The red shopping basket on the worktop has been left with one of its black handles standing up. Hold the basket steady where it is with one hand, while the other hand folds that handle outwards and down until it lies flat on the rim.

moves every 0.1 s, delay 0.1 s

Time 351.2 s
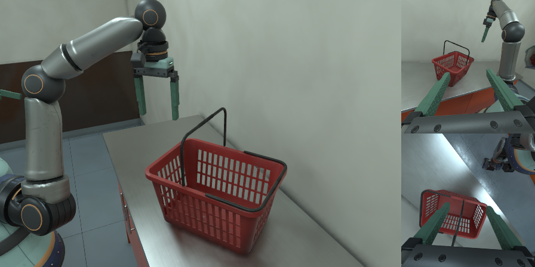C528 R475576423500600500407500536080e414551412 L361577461598519489496466406080e261619489

hold
R502504500500498499500 L506502499
R506510499499494498500 L516506498501501499500
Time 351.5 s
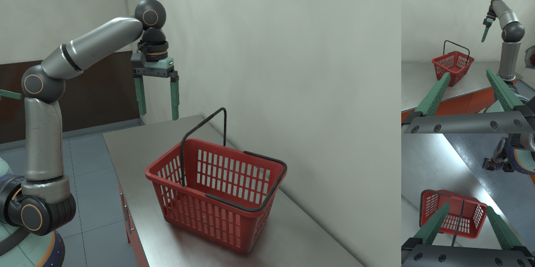C528 R476576423500600500406500535080e414551412 L362577461598519489496466406080e261619489

R512517498498490497500 L529510497502502498500
R517523498498486496500 L540515496503502497500
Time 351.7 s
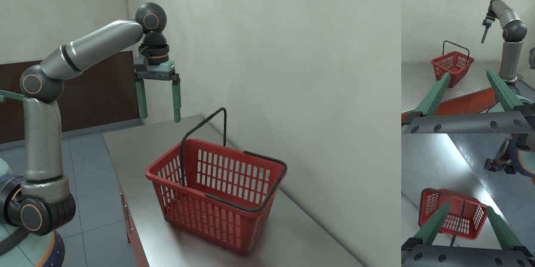C528 R477578422502600499405502530080e413551412 L366579461598518489495467406080e263619490

R519526498498484495500 L546517494504502497500
R519527498498484495500 L546517494504502497500
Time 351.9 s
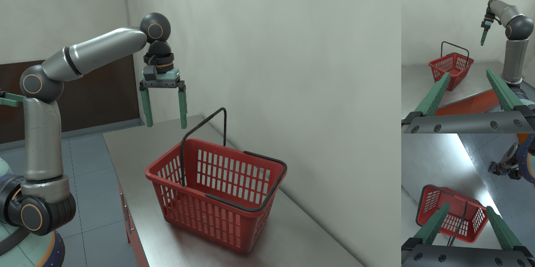C528 R481584422505600498402506519080e413551413 L375582460598517487493470405080e268619493

R519527498498484495500e498503508 L546517495504502497500
R519527498498484495500e499505513 L546517495504502497500
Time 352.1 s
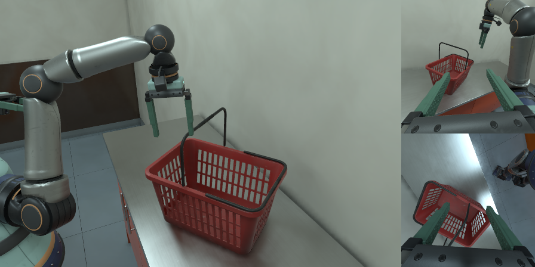C528 R485590421509600498401509507080e412551413 L386586458598515486490473404080e276618497

R519527497498484494500e500505511 L546517495503501496500
R519527497498484494500e501502504 L547517495503501496500
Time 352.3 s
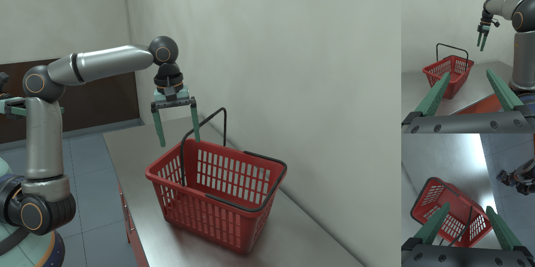C528 R490596421513599497401513494080e412552416 L396589457598513485488476404080e285619500

R519526498498484495500 L546517495503502497500
R519527498498484495500 L547517495504502497500
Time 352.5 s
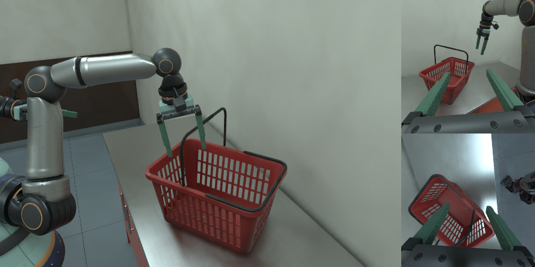C528 R494602420518598498403517482080e413553417 L406593455598511484486479403080e294621501

R519527498498484495500e505503506 L547518496504502497500
R519527498498483494489 L546517496503502497488
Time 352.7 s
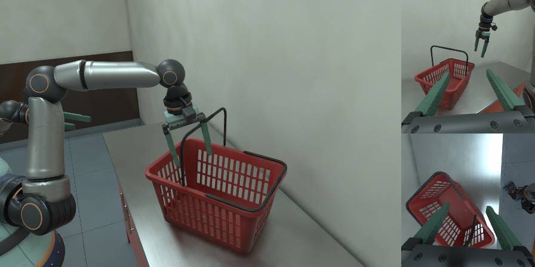C528 R498608420521598499407520470080e414552417 L416597454598509482484482403080e304624502

R519527499498484494500 L546517496503501497500
R518526499498484495479 L546517495504501496480
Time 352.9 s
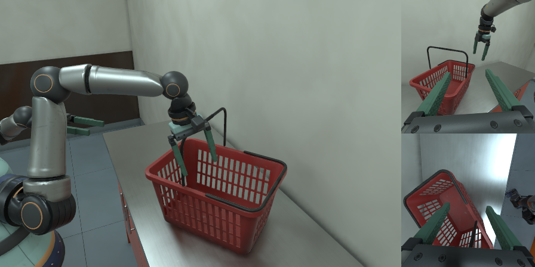C528 R502614420526597500412523458075e415553418 L426601453598508481482485403072e313628501

R518526499498484495500e512501498 L547517495504502496500
R518527499498484495486e512503503 L547517495504502497485e533507488
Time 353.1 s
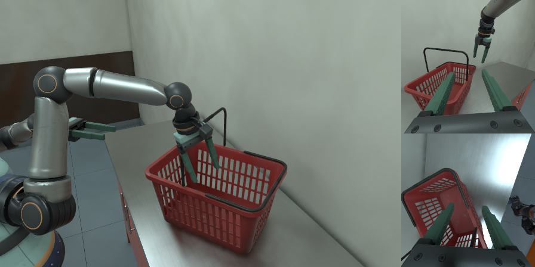C528 R506619419529596502419526447059e418553417 L436605451598506479480488403056e321631499

R517526499498484495500e514502502 L546516495503502497500e532504487
R517525499498484494500 L546516495503502496500e532503485
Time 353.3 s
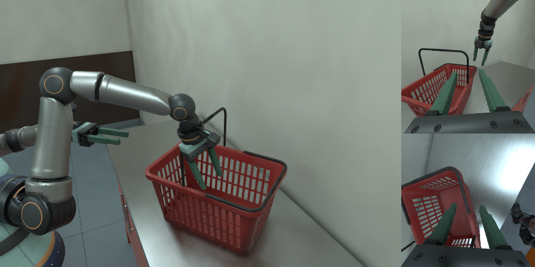C528 R510625419532595504427527438047e421554418 L446608450597504478478492403045e328633496

R517525499498484494500e517500492 L546515495504502496500
R516525500498484495500e518502494 L545514495504502497500
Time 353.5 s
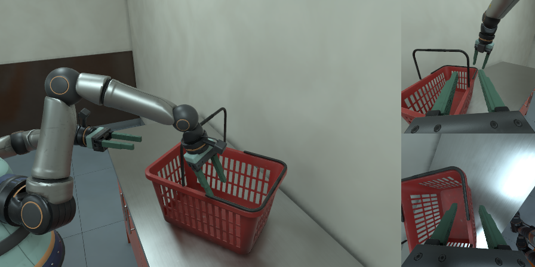C528 R514631419535593507436529429047e424554417 L456612448597502476476495403045e335633493

R513520500498487496500e516502494 L537511497503501497500
R508514500499491497500 L525508498502500498500
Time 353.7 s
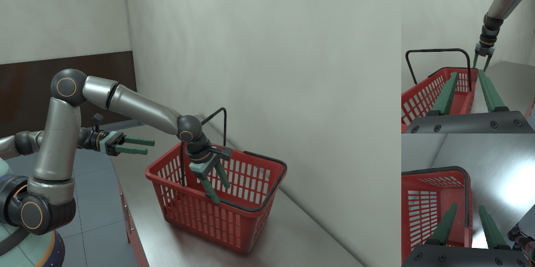C528 R518636419537592510446530421047e428554416 L466615447597501474474498403045e342632489

R504507501500495498500 L514504500501500499500
hold
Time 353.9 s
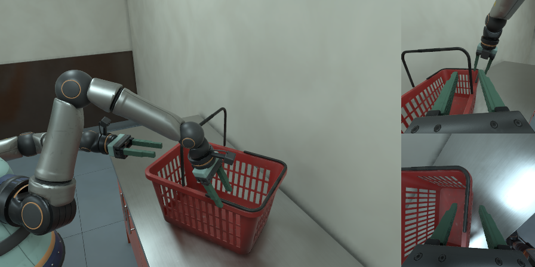C528 R519639419539592511451531418047e431554414 L470616447597500474474500403045e346631486

hold
hold
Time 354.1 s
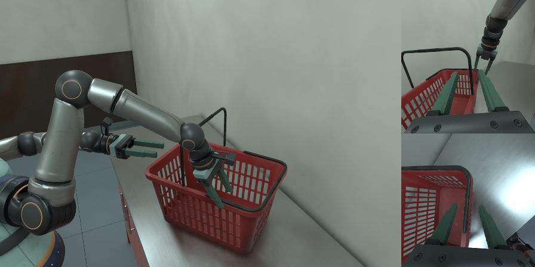C528 R519639419539591512452531418047e431554413 L471616447596500474474500404045e347630486

R500500500
R502505500 L500500500
R505510501
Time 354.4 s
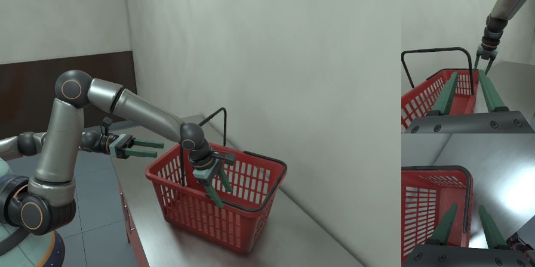C528 R519639419539591512452531418047e431554413 L471616447597500474474500403045e347631486

R508516501
R509520502
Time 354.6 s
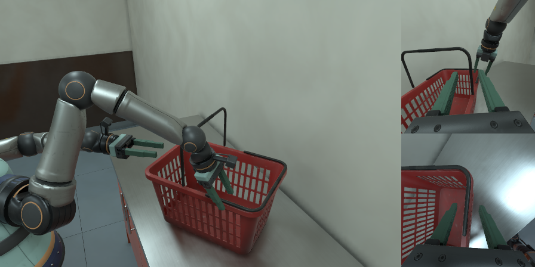C528 R521642419539591512452531418047e433555413 L471616447597500474474500403045e347631486

R509522502
R509520502500500500492
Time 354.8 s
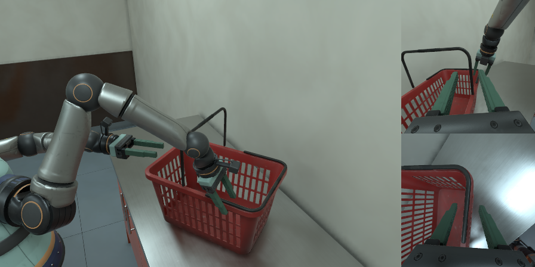C528 R523647420539591512452531418047e437556414 L471616447597500474474500403045e347631486

R507515501
R504510501
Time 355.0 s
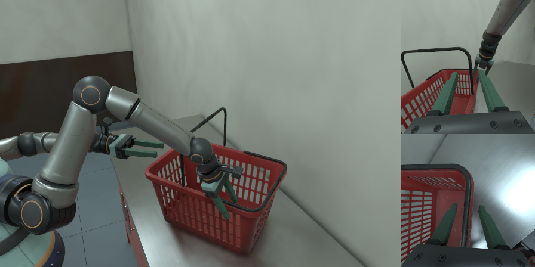C528 R525651420539592511452531418042e440558414 L471616447597500474474500403045e347631486

R502505501
hold
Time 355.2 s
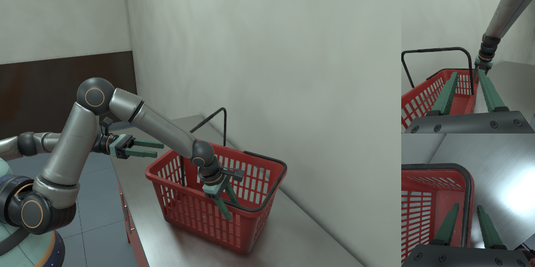C528 R525653420538592511452531418039e442559414 L471616447597500474474500403045e347631486

hold
R500499500500500500460
hold
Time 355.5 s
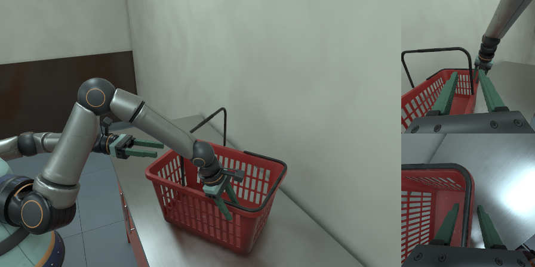C528 R526653420539592511452531418039e443559414 L471616447597500474474500403045e347631486

hold
hold
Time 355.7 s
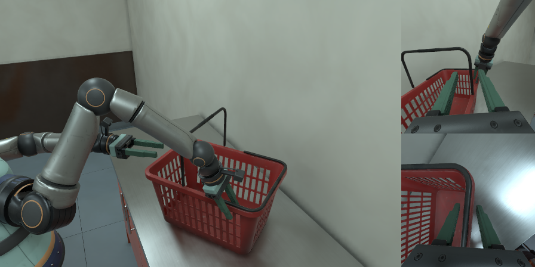C528 R526653420539592511452531418031e443559414 L471616447597500474474500403045e347631486

hold
hold
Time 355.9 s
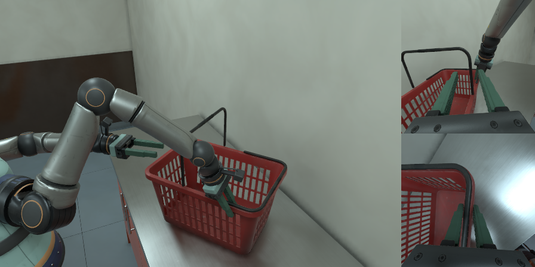C528 R526653420539592511452531418020e443559414 L471616447597500474474500403045e347631486

hold
hold
R496500500500501500500
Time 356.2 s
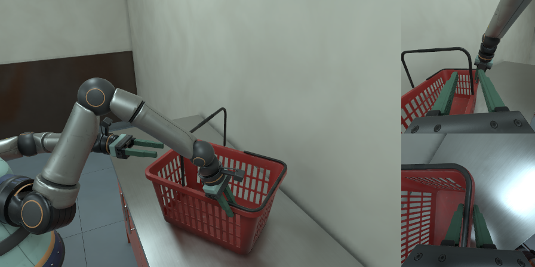C528 R526653420539592511452531418019e443559414 L471616447597500474474500403045e347631486

R491500500500503500500
R486500501500504500500
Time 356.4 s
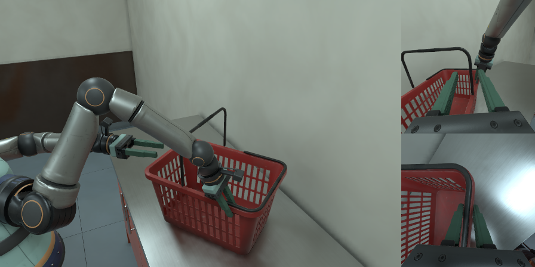C528 R525653420539592511451530419019e442559414 L471616447597500474474500403045e347631486

R484500501500505500500
R487500501
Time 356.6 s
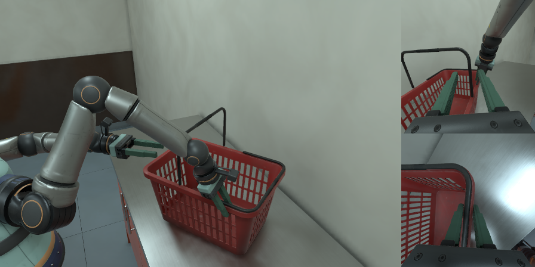C528 R521653421539592509448530420019e439558416 L471616447597500474474500403045e347631486

R492500500501502500500
R496500500
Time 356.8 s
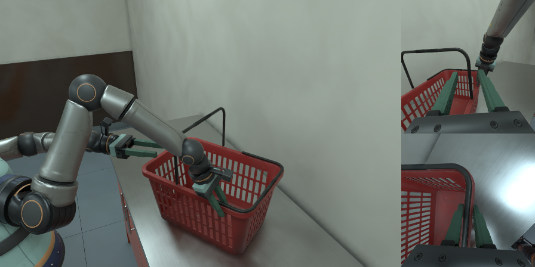C528 R519653421539592508446530421019e437558417 L471616447597500474474500403045e347631486

hold
hold
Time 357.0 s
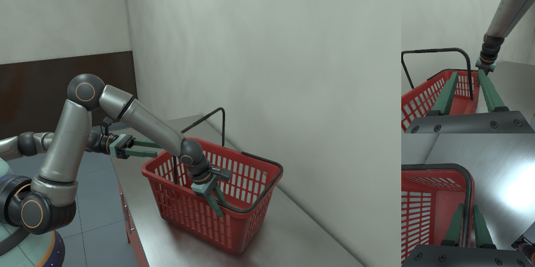C528 R518653421539592508445530422019e436558418 L471616447597500474474500403045e347631486

hold
L507501498
L515501496
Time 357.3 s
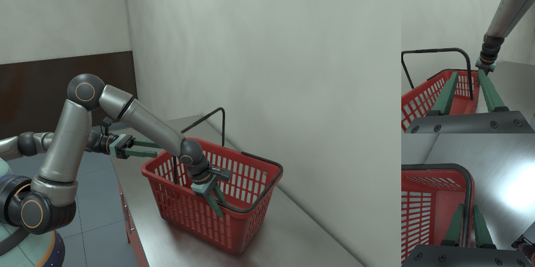C528 R518653421539592508445530422019e436558418 L471616447597500474474500403045e347631486

L522502492
L525502491500501500484
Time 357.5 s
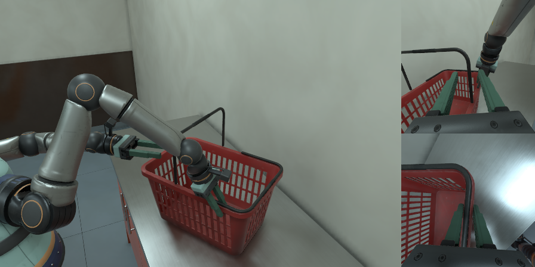C528 R518653421539592508445530422019e436558418 L475617446597500474474500403045e350630484

L521502493
L513500496
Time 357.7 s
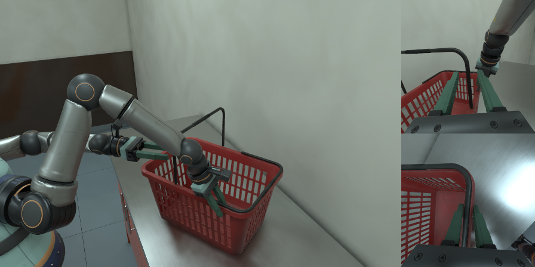C528 R518653421539592508445530422019e436558418 L481617444596500473473500404036e354627480

L506500498
hold
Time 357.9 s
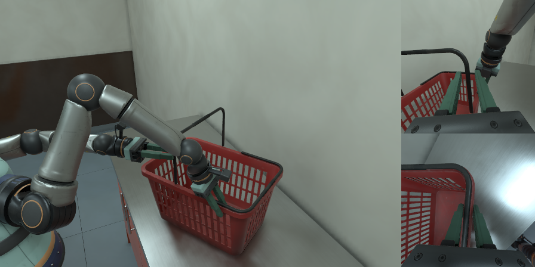C528 R518653421539592508445530422019e436557418 L483617443596500473473500404029e356624478

hold
L500500501500499500472
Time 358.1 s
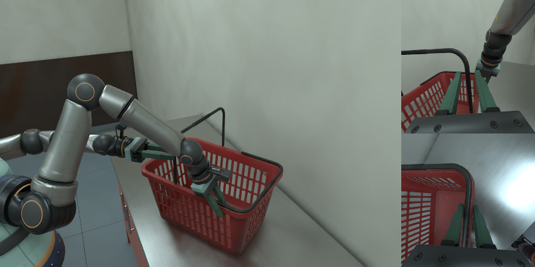C528 R518653421539592508445530422019e436558418 L483617443596500473473500404029e357624478

hold
hold
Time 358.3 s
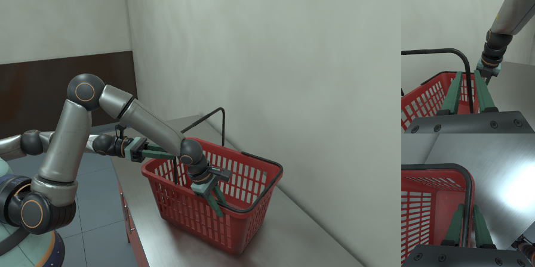C528 R518653421539592508445530422019e436558418 L483617443597500474474500403021e357625478

hold
hold
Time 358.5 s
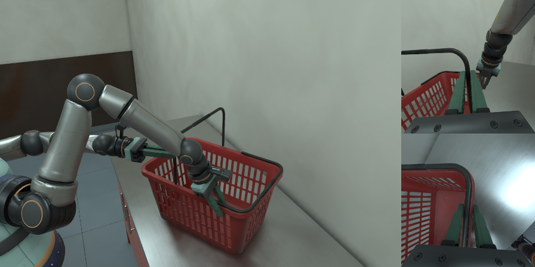C528 R518653421539592508445530422019e436558418 L483617443596500474474500404010e357625478

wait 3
L496500503499500503500
L490501506498500508500
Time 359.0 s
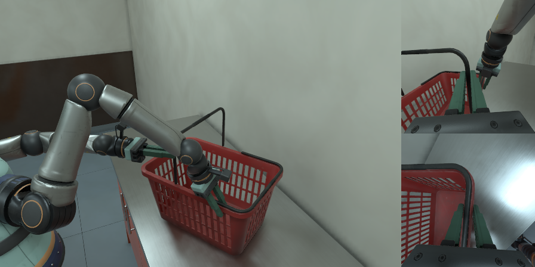C528 R518653421539592508445530422019e436558418 L483617443596500474474500404010e357625478

L484504510496498513500
L482506512494497516500e483467513
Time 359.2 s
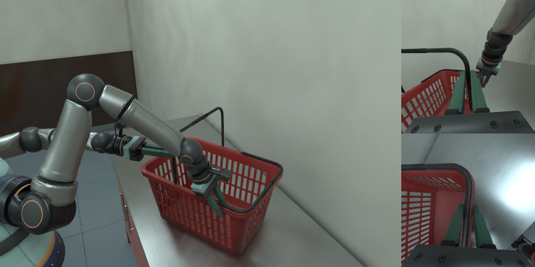C528 R518653421539592508445530422019e436557418 L481617444596504473474497404010e355621480

L482508512492496517500e484466510
L483509511491495517500
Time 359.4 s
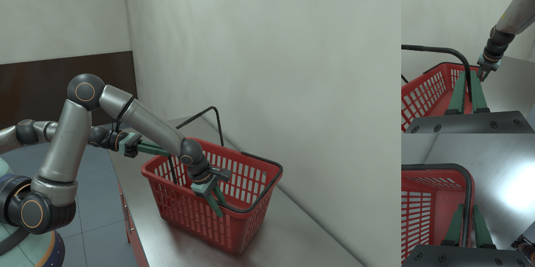C528 R518653420539592508445530422019e436558418 L477618447596514475476491403010e352614483

L486510510489495516500
L488510508487495514500
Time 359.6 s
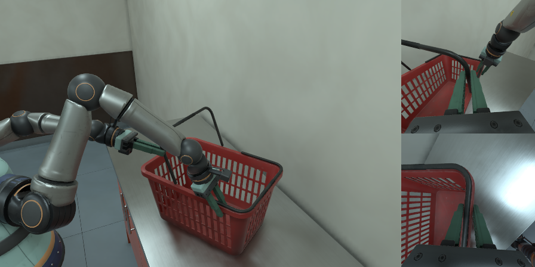C528 R518653420539592508445530422019e436557418 L473620450594525478482482403011e349608484

L490509507486494513500
L493508505486493511500
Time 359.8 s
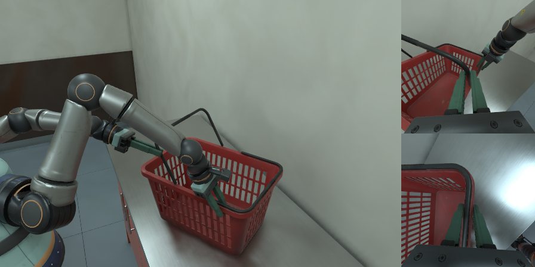C528 R518653420539592508445530422019e436558418 L470622452592532479488472405011e347607485

L494507504485493510500
L495507503485493509500
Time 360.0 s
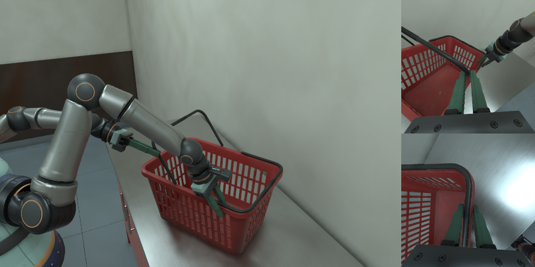C528 R518653420539592508445530422019e436557418 L469624453590538481496462407011e346606486

L496506502484492509500
L496506502484492508500
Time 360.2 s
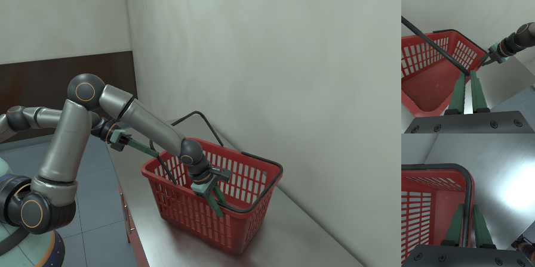C528 R518653420539592508445530422019e436558418 L467625454589542482504452412010e346605486

L497505501484492507500
L497505501484492507500
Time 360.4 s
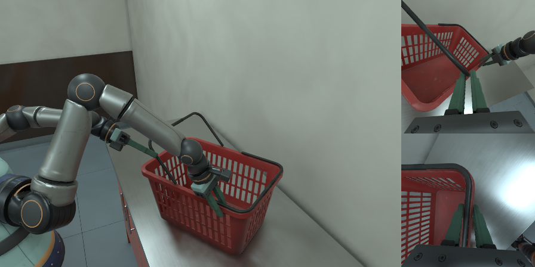C528 R518653420539592508445530422019e436558418 L466626455587545483513443419010e346605486

R500500501500500499500 L498504500484492507500
L499504500484492506500
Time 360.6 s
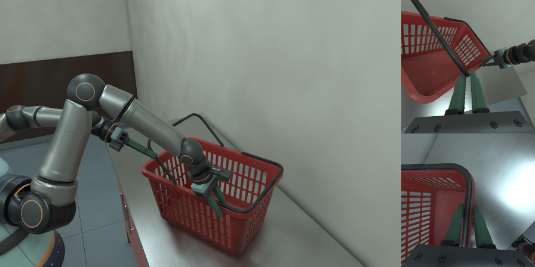C528 R518653420539592508445530422019e436558418 L465628455586548483522435427009e346605486

L499504500484492506500
L499504500484491506500
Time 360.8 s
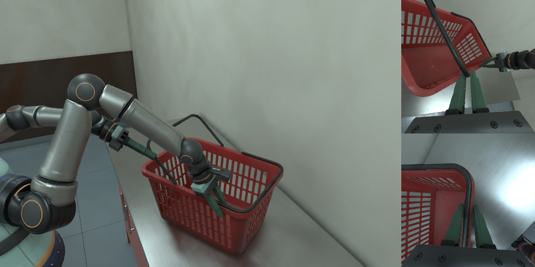C528 R518653420539592508445530422019e436558418 L465628456585550484530429436009e346605486

L499504500485491505500
L499504500485491505500
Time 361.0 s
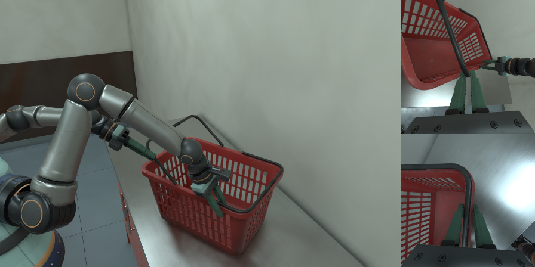C528 R518653420539592508445530422019e436558418 L464629456584552484538424447009e346605486

L499504500484490505500
L499503500485490505500e502496498
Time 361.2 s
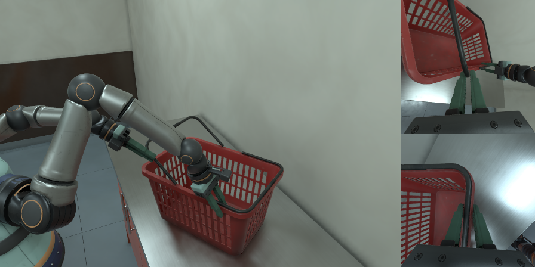C528 R518653420539592508445530422019e436558418 L464630456583554484544420459008e346605486

L499503500485490505500
L499504500485490506500
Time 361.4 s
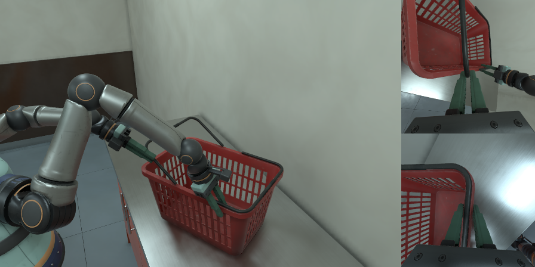C528 R518653420539592508445530422019e436558418 L463631456582555484550418472008e346604486

L499504501485490506500
L499504501485489505500
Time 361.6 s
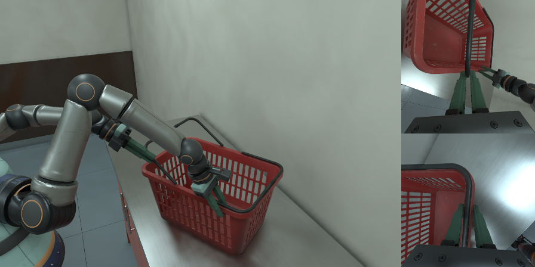C528 R518653420539592508445530422019e436558418 L463631457581557485555418485009e346604485

L499504501485488506500
L499504500486489506500
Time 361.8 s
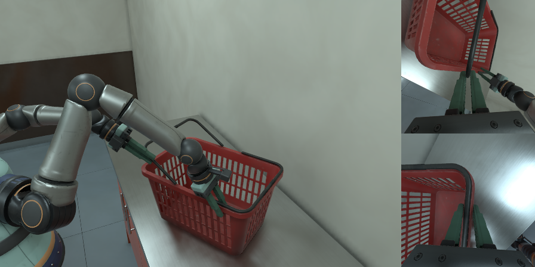C528 R518653420539592508445530422019e436558418 L463632457580558484559419499009e346604485

L499505500486489506500
L499506501486488506500
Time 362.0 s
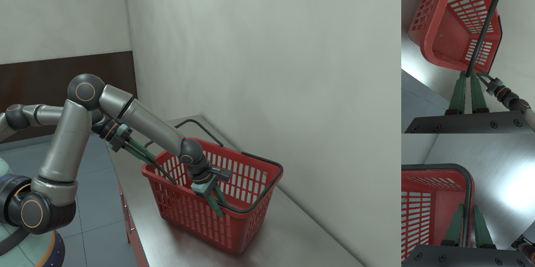C528 R518653420539592508445530422019e436558418 L462633457579560485562422512009e347604485

L499506501486488507500
L499506501487488507500
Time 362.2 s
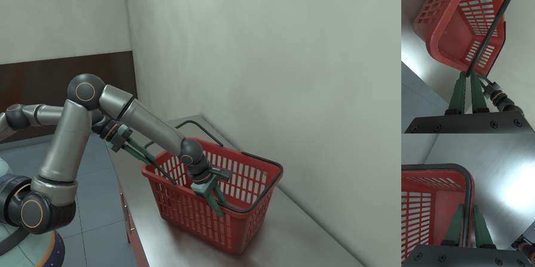C528 R518653420539592508445530422019e436558418 L462634457577562486563427526010e347603485

L498507501487488507500
L498508501487488508500
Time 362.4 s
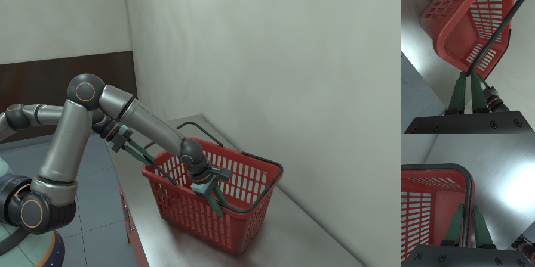C528 R518653420539592508445530422019e436558418 L461635458575564486564433538010e347603484

L498510501488488509500
L498511501490488509500
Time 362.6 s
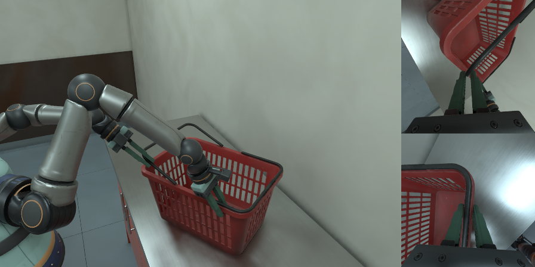C528 R518653420539592508445530422019e436558418 L461636458573567486563441551010e348603483

L497512501491488510500
L497513501492489510500
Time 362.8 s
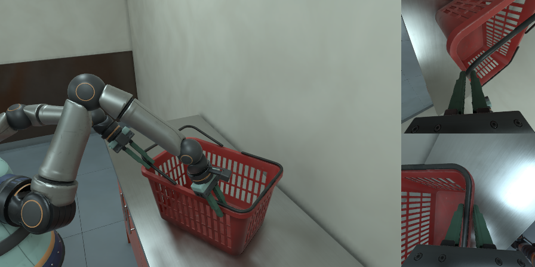C528 R518653420539592508445530422019e436558418 L460638459570570488561449561011e349602483

L498513501494491509500
L499511501496493508500
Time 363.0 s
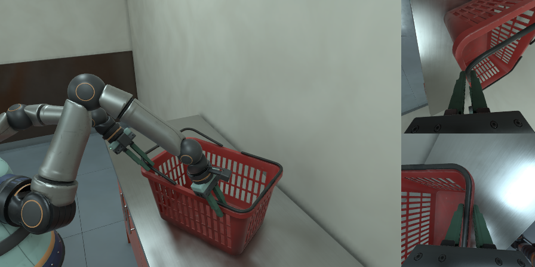C528 R518653420539592508445530422019e436558418 L460640459567573488559456567011e350602481

L499508500498495506500
L500506500499497504500
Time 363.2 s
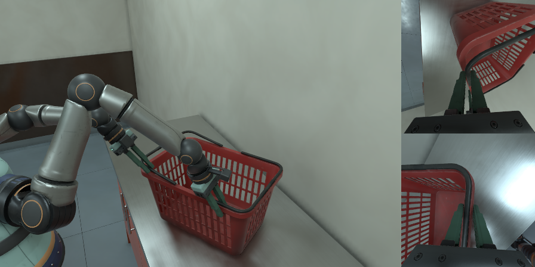C528 R518653420539592508445530422019e436558418 L459643459563577490557464574010e352602480

hold
hold
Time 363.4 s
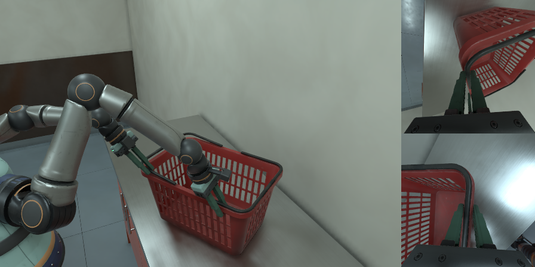C528 R518653420539592508445530422019e436558418 L459644459560579491556466576010e353602479

hold
L500500500500501500515
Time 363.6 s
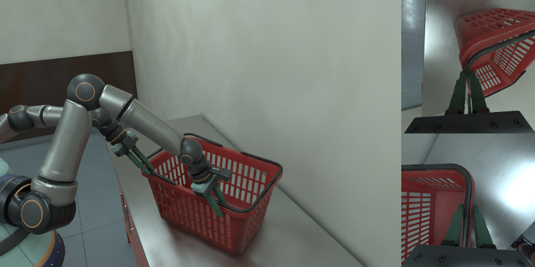C528 R518653421539592508445530422019e436558418 L459645459560579491556467576009e353602478

hold
hold
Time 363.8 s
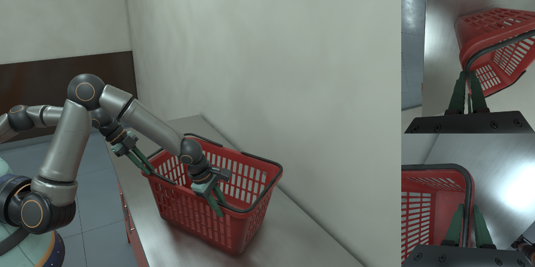C528 R518653421539592508445530422019e436558418 L459645459560579490556467576014e353602478

hold
L496495500500500500516
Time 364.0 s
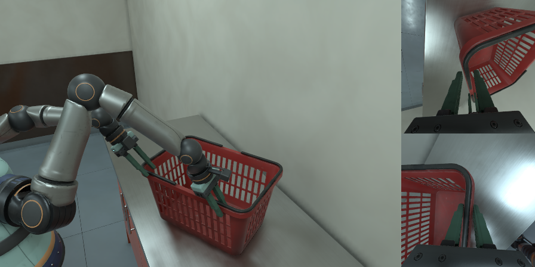C528 R518653421539592508445530422019e436558418 L459645459560579490556467576024e353602478

L487488500
R503500500501499500500 L476478501500500500527
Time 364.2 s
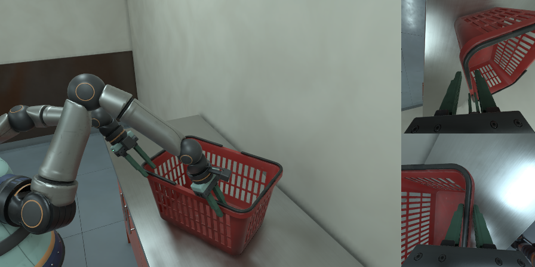C528 R518653421539592508445530422019e436558418 L459644459560580490556467576033e353601479

R506500500501498500500 L467469502
R511500500501497499500 L462464502500500500531
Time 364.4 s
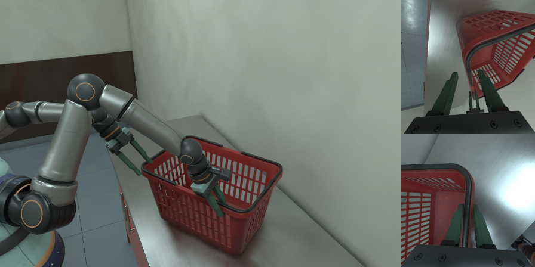C528 R518653421539592508446530422019e436558418 L454640459560579490556467576049e349598482

R515500500501496499500 L461464501
R516500499501496499500 L468470500
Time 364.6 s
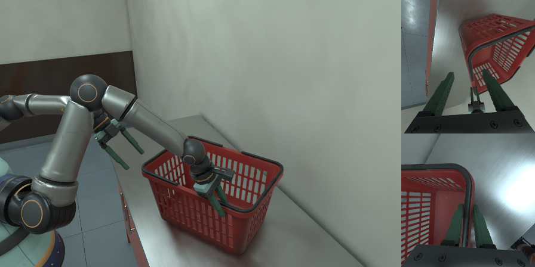C528 R520653421539592509447530420019e438558417 L445632460560579491556466576067e341593485

R512500499501497499500 L478479500
R507500500 L488489500500501501500
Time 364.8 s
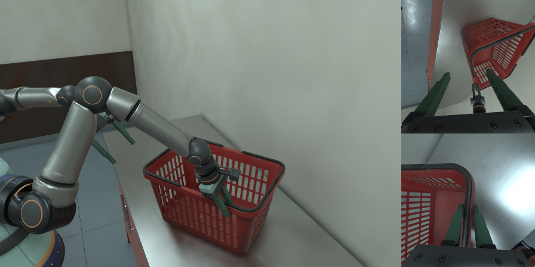C528 R524653420538592510450530418019e441559416 L438625460561579491556466576080e335590487

R503500501501499499500 L495495500
L499499500
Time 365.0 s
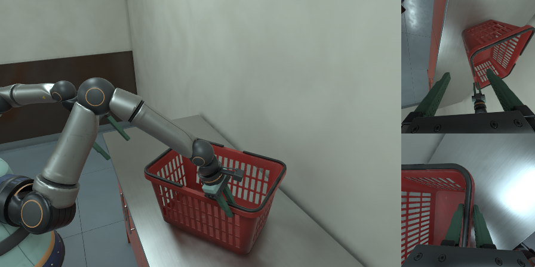C528 R525653420538592510451530418019e442559415 L435622460560579491556466576080e333588488

hold
hold
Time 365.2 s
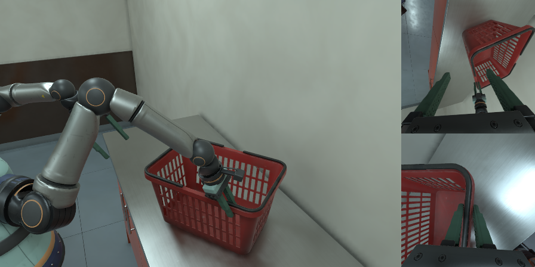C528 R525653420538592510451530418019e442559415 L435622460560580490556467575080e332588488

R501500501501500499518
hold
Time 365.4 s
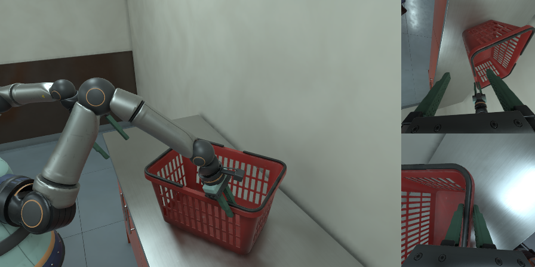C528 R525653420538592511451530418020e442559415 L435622460560580490557467575080e332588488

hold
hold
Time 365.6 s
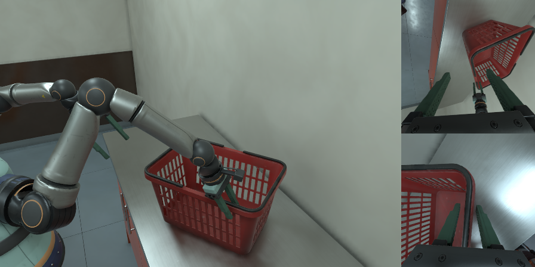C528 R526653420539592511451530418037e442559415 L435622460560580490557467575080e332588488

R496495499501500500540
R491486497500500500540
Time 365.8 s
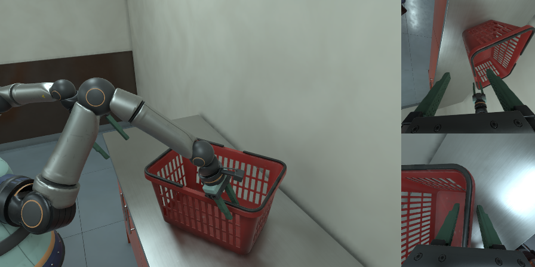C528 R525653420539591511452531418041e442559415 L435622460560580490557467575080e332588488

R484474495500500500534
R477464493
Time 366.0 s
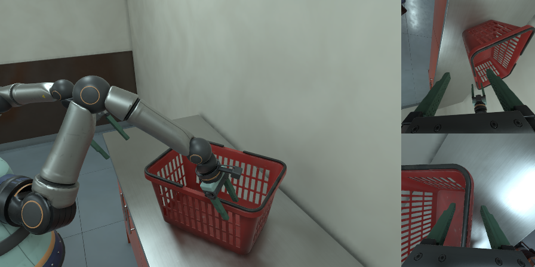C528 R523649420539591511452531418059e440558414 L435622460560580490557467575080e333588488

R474459491
R473459491e460494509
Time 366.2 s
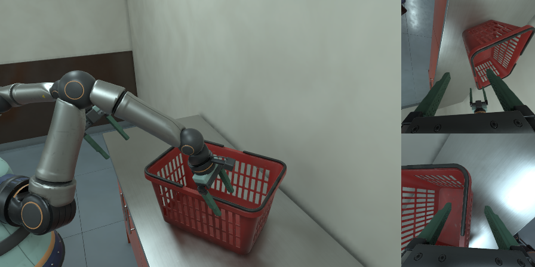C528 R518640418539591512452531418077e433554413 L435622460560580490557467575080e333588488

R478466493e466500515
R484476497
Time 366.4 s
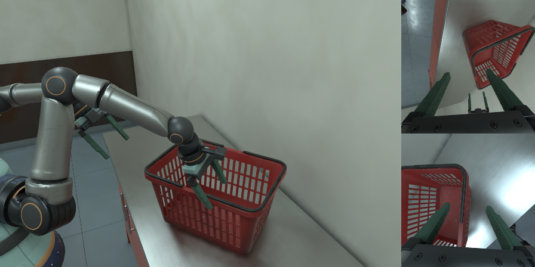C528 R512631416539591512452532418080e424553414 L435622460560580490557467575080e333588488

R492487498
R497495498
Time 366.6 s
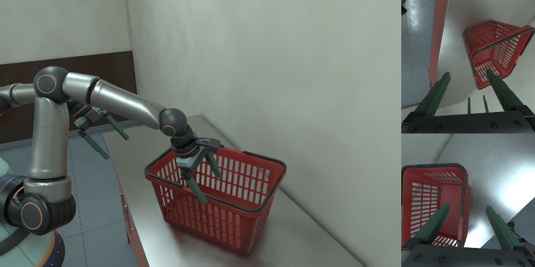C528 R509627416539591512452531418080e418553417 L435622460560580490557467575080e333588488

hold
hold
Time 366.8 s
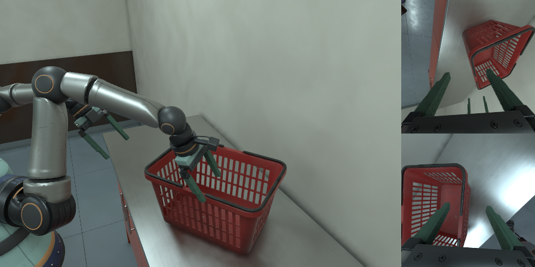C528 R509626415539591512452531418080e417553417 L435622460560580490557467575080e333588488

hold
hold
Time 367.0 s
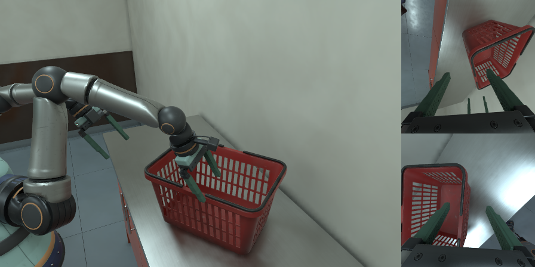C528 R509626415539591512452531418080e417553417 L435622460560580490557467575080e332588488

hold
hold
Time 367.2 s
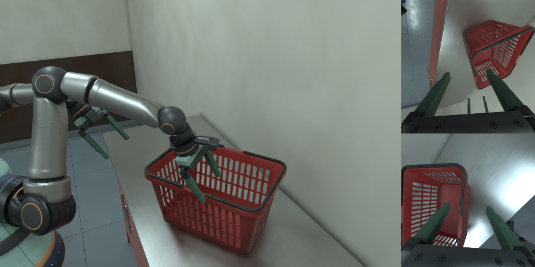C528 R509626415539591512452531418080e417553417 L435622460560580490557467575080e332588488

hold
hold
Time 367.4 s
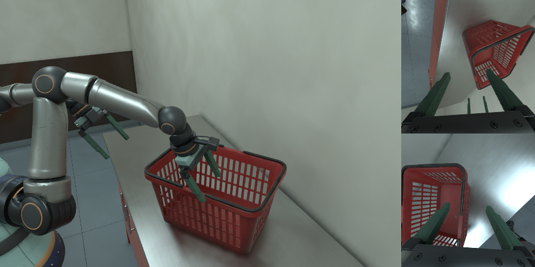C528 R509626415539591512452531418080e417553417 L435622460560580490557467575080e332588488

done
